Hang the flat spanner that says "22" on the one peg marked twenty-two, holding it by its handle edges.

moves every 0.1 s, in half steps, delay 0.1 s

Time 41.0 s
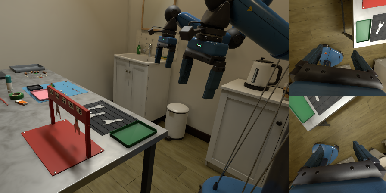C521 R524544479489599494457501590094e607507488 L536539372491600503455493589094e617507379

hold
B501500498
B505499494
B510497489
B515496484
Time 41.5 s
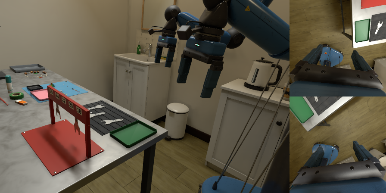C521 R523544483489599495459500591094e606507489 L532539376490599503457493590094e613507380

B520496479
B524495475
B527493471
B529492468
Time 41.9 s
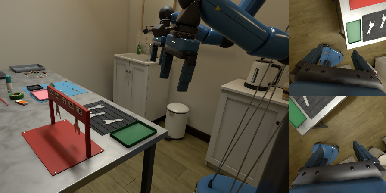C521 R516544495489599495466500594094e599507496 L518539387491600504463493593094e599507386

B530492466
B531492465
B532492465
B532492465
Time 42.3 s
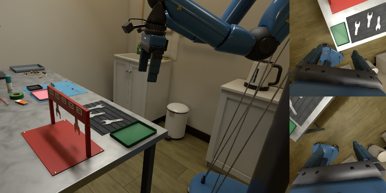C521 R509544514488599497476501597094e592507506 L499539406491600505474493596094e579507397

B530492467
B528493469
R503498500 L503498500 B525494472
B521495476
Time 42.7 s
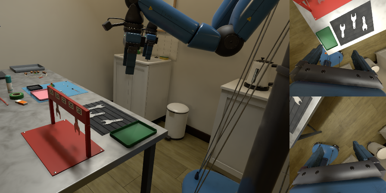C521 R503545531489599498485501599094e586507515 L483540425492600505483493598094e563507408

B517496481
B513497486
B508498491
hold
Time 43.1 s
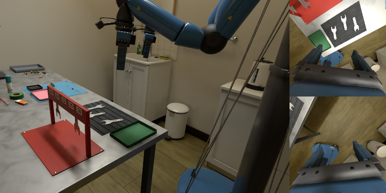C521 R502545540488599498490501599094e583507520 L477540435492600506487493599094e556507414

hold
hold
hold
hold
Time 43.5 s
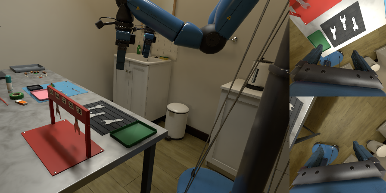C521 R502544539488599498490500600094e583507520 L478539434492600506488493599094e556507414

hold
L500512503495494511487
L504524501488488523475
L508540499482484531500
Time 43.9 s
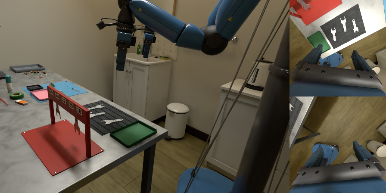C521 R502545540488599498490501599094e583507520 L477542435484599501483496599094e561509414

L510556500481480540462
L508572499480478547500
L507582498480478547474
L502590497481480546500
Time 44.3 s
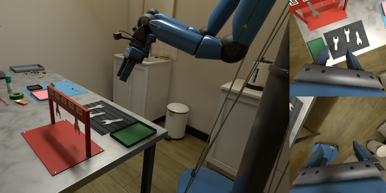C521 R502544540488599498490501599094e583507520 L479557434455587481467503594044e578514412

L500594497485484544500
L498594496489488536500
L494588495492492529500
L491574496495494521500
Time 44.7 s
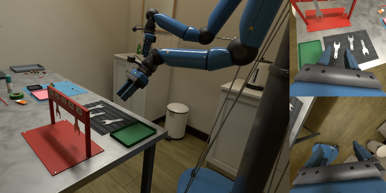C521 R502544540488599498490501599094e583507520 L478578433435569468457502590044e581514412

L492560494497496515500
L492542494499498509500
L495528496
L497516498500500503500
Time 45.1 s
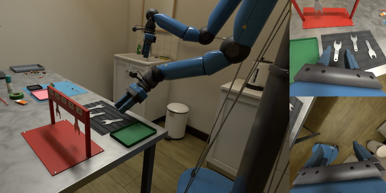C521 R502544540488599498490501599094e583507520 L476588432431564465455500589044e577513415

L498508499
L498502499
hold
hold
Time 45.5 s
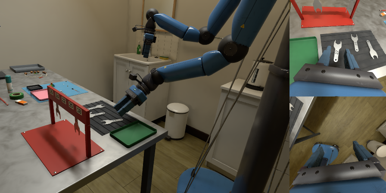C521 R502544540488599498490501599094e583507520 L476589432430563465455500589044e576513415

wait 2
L497514500500498500483
L494526498
L492530497
L492528497
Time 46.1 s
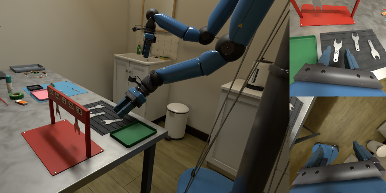C521 R502544540488599498490501599094e583507520 L475593432431563465454500589037e572512418

L495522496
L497514498
L498508499
L500504500
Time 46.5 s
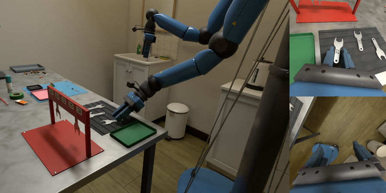C521 R502544540488599498490501599094e583507520 L474597431431563465455500589027e568511420

hold
L500500500
L500500500500500500473
hold
hold
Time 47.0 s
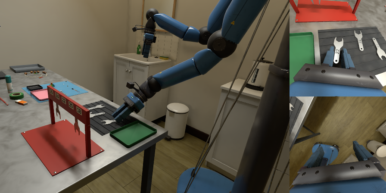C521 R502544540488599498490501599094e583507520 L474598431431563465455500589027e568510420

hold
hold
hold
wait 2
L500492500503498502500
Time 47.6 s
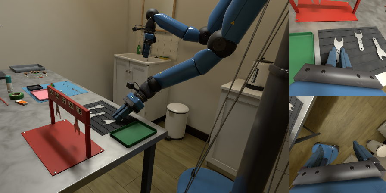C521 R502544540488599498490501599094e583507520 L474598431431563465455500589015e568510420

L498482499507496508500
L496470495521486515500
L493462492535472523500
L488460489549456528500
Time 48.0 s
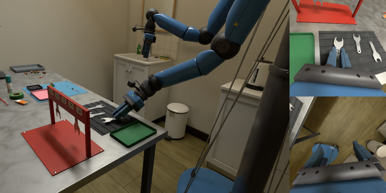C521 R502544540488599498490501599094e583507520 L473592430428561466445481581015e573512417

L485462487561444532500
L482464484568438532500
L481470481571434532500
L480474480571430532500
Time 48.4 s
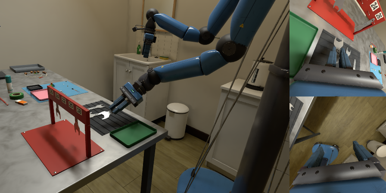C521 R502544540488599498490501599094e583507520 L469584427430561464429435528015e574513415

L480476480570430533500
L480478480570428533500
L478480479568428532500
L478482476568426532500
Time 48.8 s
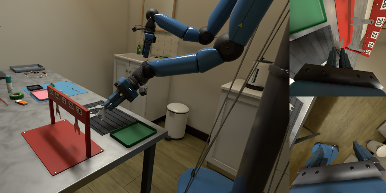C521 R502544540488599498490501599094e583507520 L465580423434564460449423462015e570512415

L476484478566426531500
L475484477565424533500
L474486474564422531500
L471486472561420532500
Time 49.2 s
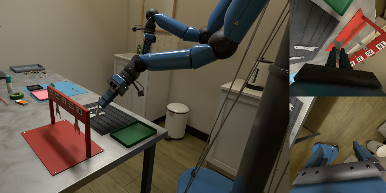C521 R502544540488599498490501599094e583507520 L460577418442569458504451413015e564510416

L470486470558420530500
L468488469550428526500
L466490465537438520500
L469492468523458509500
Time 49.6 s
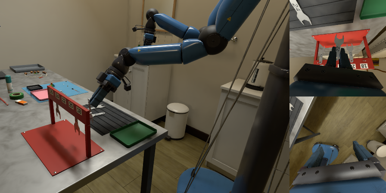C521 R502544540488599498490501599094e583507520 L453574411451575456561494421015e553506416

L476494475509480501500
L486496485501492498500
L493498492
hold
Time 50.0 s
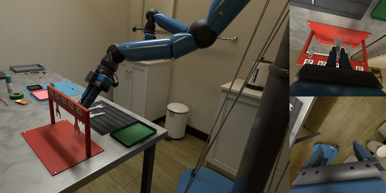C521 R502544540488599498490501599094e583507520 L448573406457578454572500431000e547502416

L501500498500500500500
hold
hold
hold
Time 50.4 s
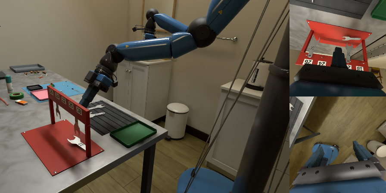C521 R502544540488599498490501599094e583507520 L448573406457578454572500431000e547502415

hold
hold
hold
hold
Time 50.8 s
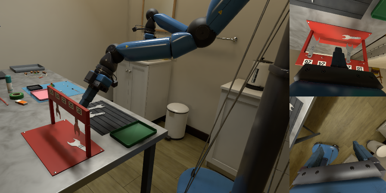C521 R502544540488599498490501599094e583507520 L448573406457578454572500431000e547502415

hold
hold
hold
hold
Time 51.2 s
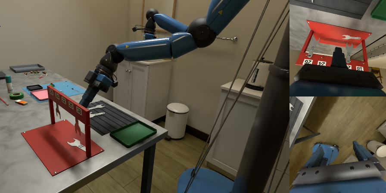C521 R502544540488599498490501599094e583507520 L448573406457578454572500431000e547502415

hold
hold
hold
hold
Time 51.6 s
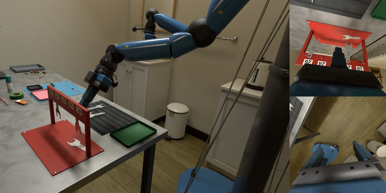C521 R502544540488599498490501599094e583507520 L448573406457578454572500431000e547502415

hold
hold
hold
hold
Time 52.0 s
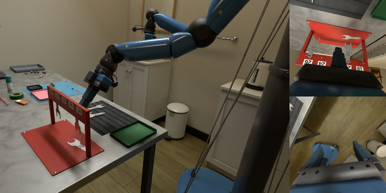C521 R502544540488599498490501599094e583507520 L448573406457578454572500431000e547502415

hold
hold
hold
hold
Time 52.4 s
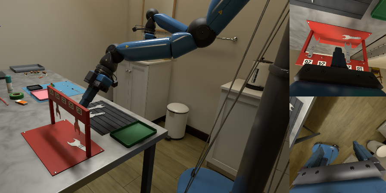C521 R502544540488599498490501599094e583507520 L448573406457578454572500431000e547502415

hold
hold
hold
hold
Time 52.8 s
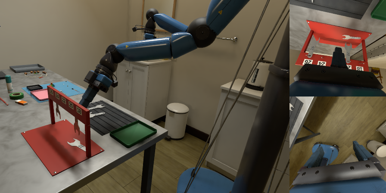C521 R502544540488599498490501599094e583507520 L448573406457578454572500431000e547502415

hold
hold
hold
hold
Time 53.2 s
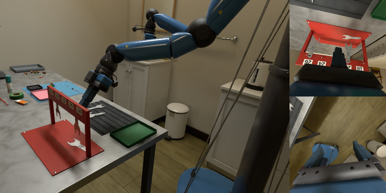C521 R502544540488599498490501599094e583507520 L448573406457578454572500431000e547502415

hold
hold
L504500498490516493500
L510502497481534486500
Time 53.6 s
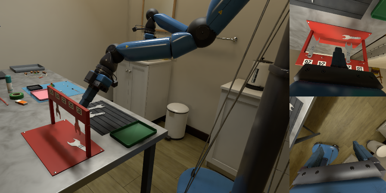C521 R502544540488599498490501599094e583507520 L448573406456578454571499430000e548503415

L515504493472550477500
L516504492462564470500
L517504490455572467500
L519506487449578465500
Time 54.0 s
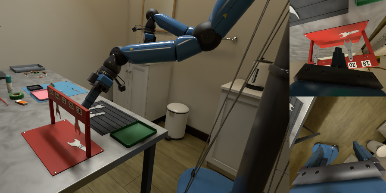C521 R502544540488599498490501599094e583507520 L451574404452575455533468411000e554506414

L519506487445580463500
L517506487445578463500
L515506486444576464500
L516508485441576465500
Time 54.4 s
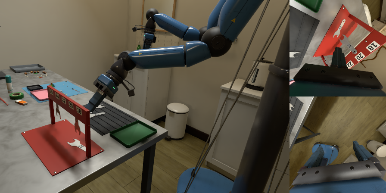C521 R502544540488599498490501599094e583507520 L455576401446571456468434432000e562510411

L515508483439576465500
L513506482439574465500
L514506481437570464500
L514506478434570465500
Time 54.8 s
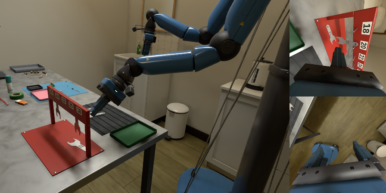C521 R502544540488599498490501599094e583507520 L458577397439567457427432497000e569512409

L512506477433570466500
L513510472433568466500
L511508471438562470500
L511508468444554474500
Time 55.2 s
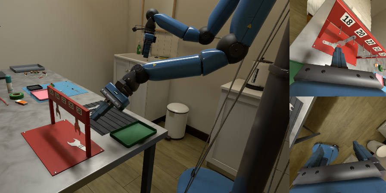C521 R502544540488599498490501599094e583507520 L461579392434562458430468564000e574513407

L508508469455540480500
L506508472469528485500
L503504482483514493500
hold
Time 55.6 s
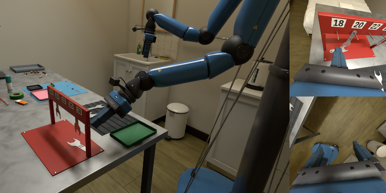C521 R502544540488599498490501599094e583507520 L462581385431559459449499586000e576514406

L500498500500500500500
hold
hold
R500500500 L500502500
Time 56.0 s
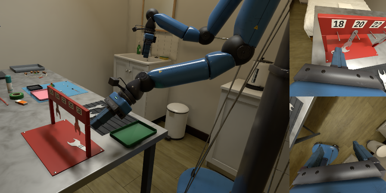C521 R502544540488599498490501599094e583507520 L462581385430559459449500586000e576514406

R500510500e500510500 L500510500e500510500
R500526500e500526500 L500524500e502528501
R500540500e500540500 L500540500e500540500
R500544500e500542500 L500544500e500542500
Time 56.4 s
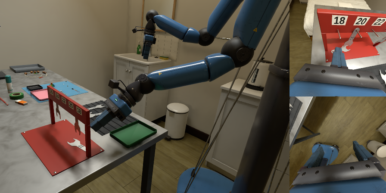C521 R502549540488599498490501599094e583512520 L462585385431559459449500586000e576519406

R500542500e500542500 L499540502e500540500
R500532500e500538500 L500532500e503538500
R501514498e500522500 L500516500e503522500
hold
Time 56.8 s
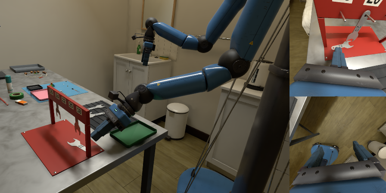C521 R502557540488599498490501599094e583520520 L462594385431559459449500586000e576526406

hold
R502502501
hold
hold
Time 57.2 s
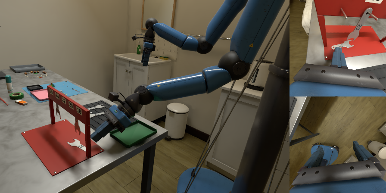C521 R502557540488599498490501599094e583520520 L462593385430559459449500586000e576526406

L487502491
L473504480498500503500
L462506475
L458508472499500504500
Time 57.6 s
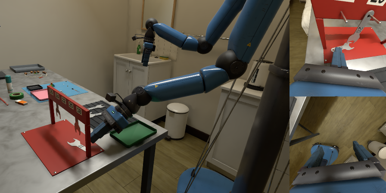C521 R502557540488599498490501599094e583520520 L458594382430557458449500586000e569525405

L464508474
L475508480
L485506489
L495508496
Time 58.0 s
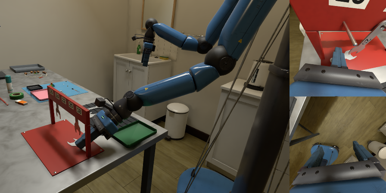C521 R502557540488599498490501599094e583520520 L451596377429556458449500586000e561522404

L500508500
R500498500 L502506501
L505502504
L509502509
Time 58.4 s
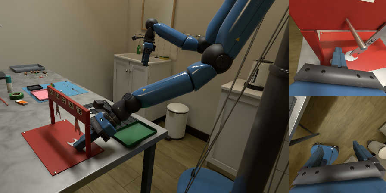C521 R502557540488599498490501599094e583520520 L451597377429556458449500586000e560522404

L512502514
L517502517500500497500
L519502519501500496500
L519502519
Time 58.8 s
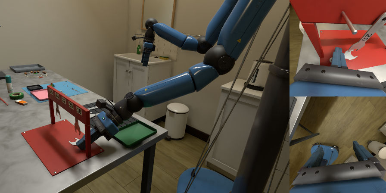C521 R502557540488599498490501599094e583520520 L453597380429556458449500586000e564523405

L516502519502502497500
L516502519504504495500
L513502519502504497500
L510502517501504498500
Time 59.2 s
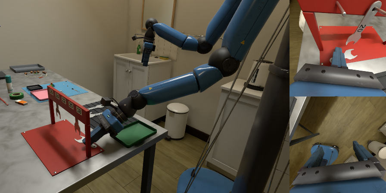C521 R502557540488599498490501599094e583520520 L457597384430559460450500587000e569524406

L505502511501504498500
L502502504
hold
hold
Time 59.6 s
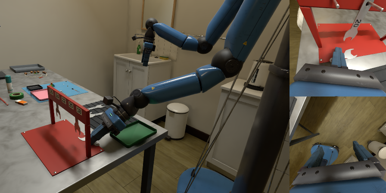C521 R502557540488599498490501599094e583520520 L458597386429559462452500588000e570525406

L500496500501504498520
L500488500502508494540
L500486503504518491540
L500488510507528488540
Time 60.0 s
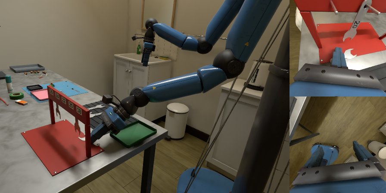C521 R502557540488599498490501599094e583520520 L458596387429564470461500592000e572525405

L499494514506530485540
L497500518503526485540
L499506512502520487540
L501512506503512490540
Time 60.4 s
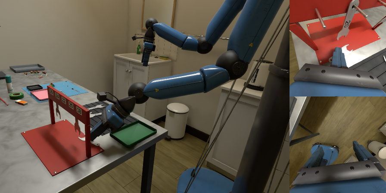C521 R502557540488599498490501599094e583520520 L458596390432572484477500597012e572525404

L502512501502506494529
L504512501
L505508504
L507502508500500500493
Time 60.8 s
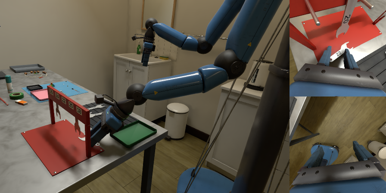C521 R502557540488599498490501599094e583520520 L458598390433573486480500598042e571525404

L510502510
L511504508500500500487
L513502509500498503500
L515502513499496504500
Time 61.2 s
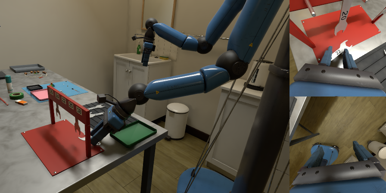C521 R502557539488599498490501599094e583520520 L460598392433573486479500598029e574526404

L513504517498494506500
L509502521499494509500
L505502524500496507500
L499498519500496507500
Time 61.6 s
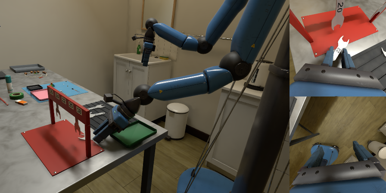C521 R502557540488599498490501600094e583520520 L462598396430569482476500597028e577526405

L499498512499498504500
L500498507
L500498503499500502500
hold
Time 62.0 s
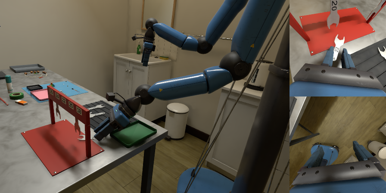C521 R502557540488599498490501599094e583520520 L462598398428567481475500597028e577526406

hold
hold
L497498498496512505500
L495498494491522509500
L495500494491520509500
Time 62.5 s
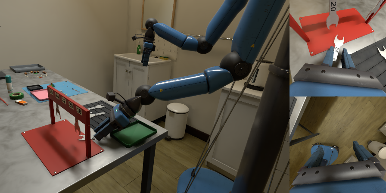C521 R502557540488599498490501599094e583520520 L462598398426565484481502598028e578527405

L495500496494514505500
L497500498
L497500500
hold
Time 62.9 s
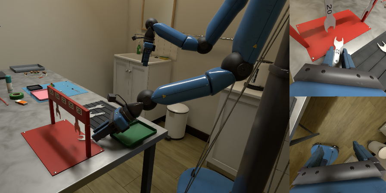C521 R502557539488599498490501599094e583520520 L461598397423562488489505599028e578526405

L500500500
L500500500500500500482
hold
hold
hold
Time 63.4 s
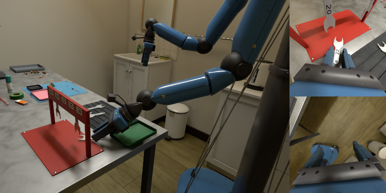C521 R502557540488599498490501599094e583520520 L460598397423562488489505599027e578526405

hold
hold
hold
L501498498500500500495
L501498498500500500504
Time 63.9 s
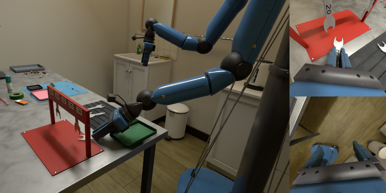C521 R502557540488599498490501599094e583520520 L460598397423562488489505599015e578526405

L500500500
hold
L500498500502500501500
L502490504503498502500
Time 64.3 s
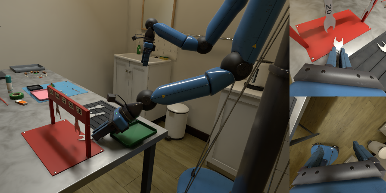C521 R502557540488599498490501599094e583520520 L460598397422562488489505599015e578526405

L507478508508494506500
L507470510521484508500
L505466514534474508500
L504466515547462507500
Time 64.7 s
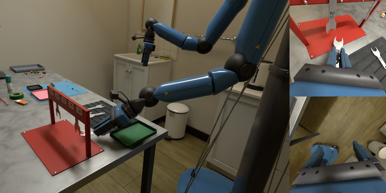C521 R502557540488599498490501599094e583520520 L462591400421560488473484595015e582527405

L501468516557452507500
L500474517563446509500
L499476514566442508500
L498478513566440508500
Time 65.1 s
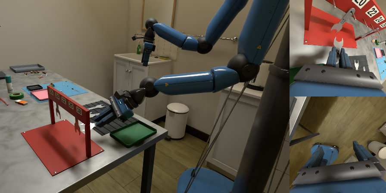C521 R502557540488599498490501599094e583520520 L462586403423561485445447565015e584527406

L496478512566438508500
L495482511566438508500
L495484511563436509500
L493484512562434510500
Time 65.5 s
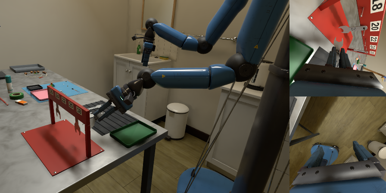C521 R502557540488599498490501599094e583520520 L461582406427565480433425501015e581527407

L493484510561432512500
L493486510559432514500
L491484509558430515500
L491486509555428516500
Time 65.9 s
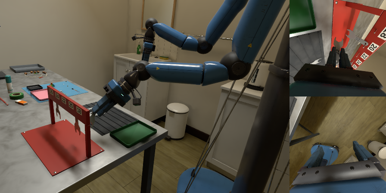C521 R502557540488599498490501599094e583520520 L459579408432568473458434437015e576526408

L490488507553426519500
L490490507552426520500
L488488506549426521500
L486488502548424523500
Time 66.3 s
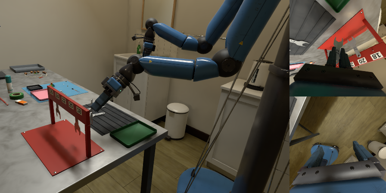C521 R502557540488599498490501599094e583520520 L456576409441572463521469407015e569524411

L484488501544422525500
L483490500538428523500
L481490496529440518500
L478492489516458512500
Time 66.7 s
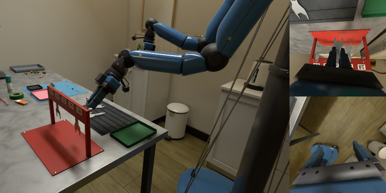C521 R502557540488599498490501599094e583520520 L452574409450573454564496423015e558521415

L478494486508476506500
L484496488504488501500
L493498492
hold
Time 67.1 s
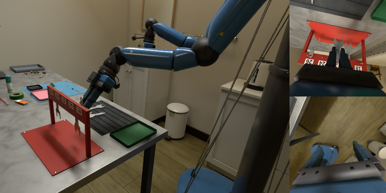C521 R502557540488599498490501599094e583520520 L449573407454574451573500431015e553518415

hold
hold
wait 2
L493506492
L488510486
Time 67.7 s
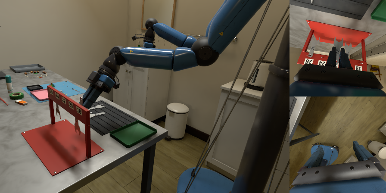C521 R502557540488599498490501599094e583520520 L449574406454574451572500431015e552517415

L488508486
L491504489
L493500492
L495498494
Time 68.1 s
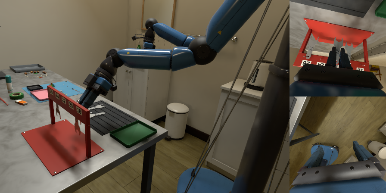C521 R502557540488599498490501599094e583520520 L446575403454574451573500431015e550516415

L495500494
L493502492
L490502490
L489502487
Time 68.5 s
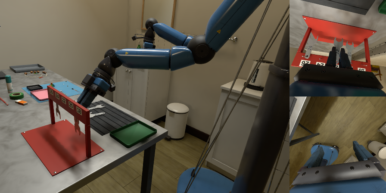C521 R502557540488599498490501599094e583520520 L445575402454574451573500431015e548515414

L489502487
L488500489
L493500492
L498500496
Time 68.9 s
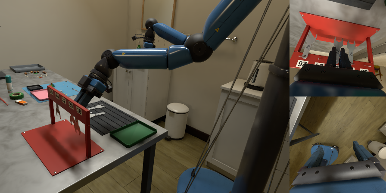C521 R502557540488599498490501599094e583520520 L442576399454574451573500431015e546514414

hold
hold
L500500500500500500519
hold
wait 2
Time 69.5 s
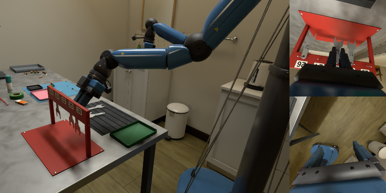C521 R502557540488599498490501599094e583520520 L442576399454574451573500431015e545514414

hold
hold
L502498501
L509498509
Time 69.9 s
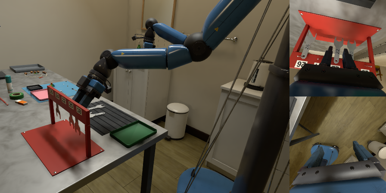C521 R502557540488599498490501599094e583520520 L442576399454574451573500431034e546514414

L519496519
L529490528
L537482537
L543472543
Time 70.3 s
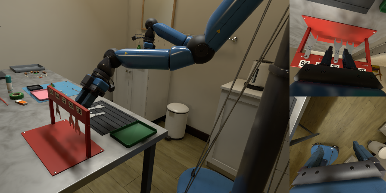C521 R502557540488599498490501599094e583520520 L447575404454574452572500431034e552517415

L541464542
L534466535
L524472525
L512484514
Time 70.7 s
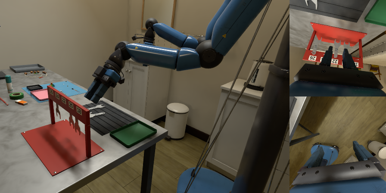C521 R502557540488599498490501599094e583520520 L455567413454574452572500431034e558520416

hold
hold
L498498499
hold
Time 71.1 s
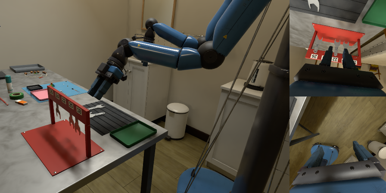C521 R502557540488599498490501599094e583520520 L456566414454574451573500431034e558520417

hold
L500498500
hold
hold
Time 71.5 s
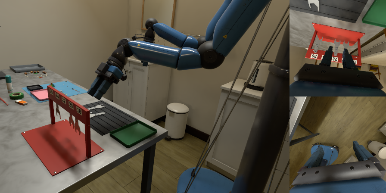C521 R502557540488599498490501599094e583520520 L456566414454574451573500431034e558520417

hold
L501498498
hold
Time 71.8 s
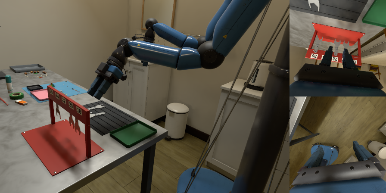C521 R502557540488599498490501599094e583520520 L456566414454574451573500431034e558520417

hold
L500500500
done
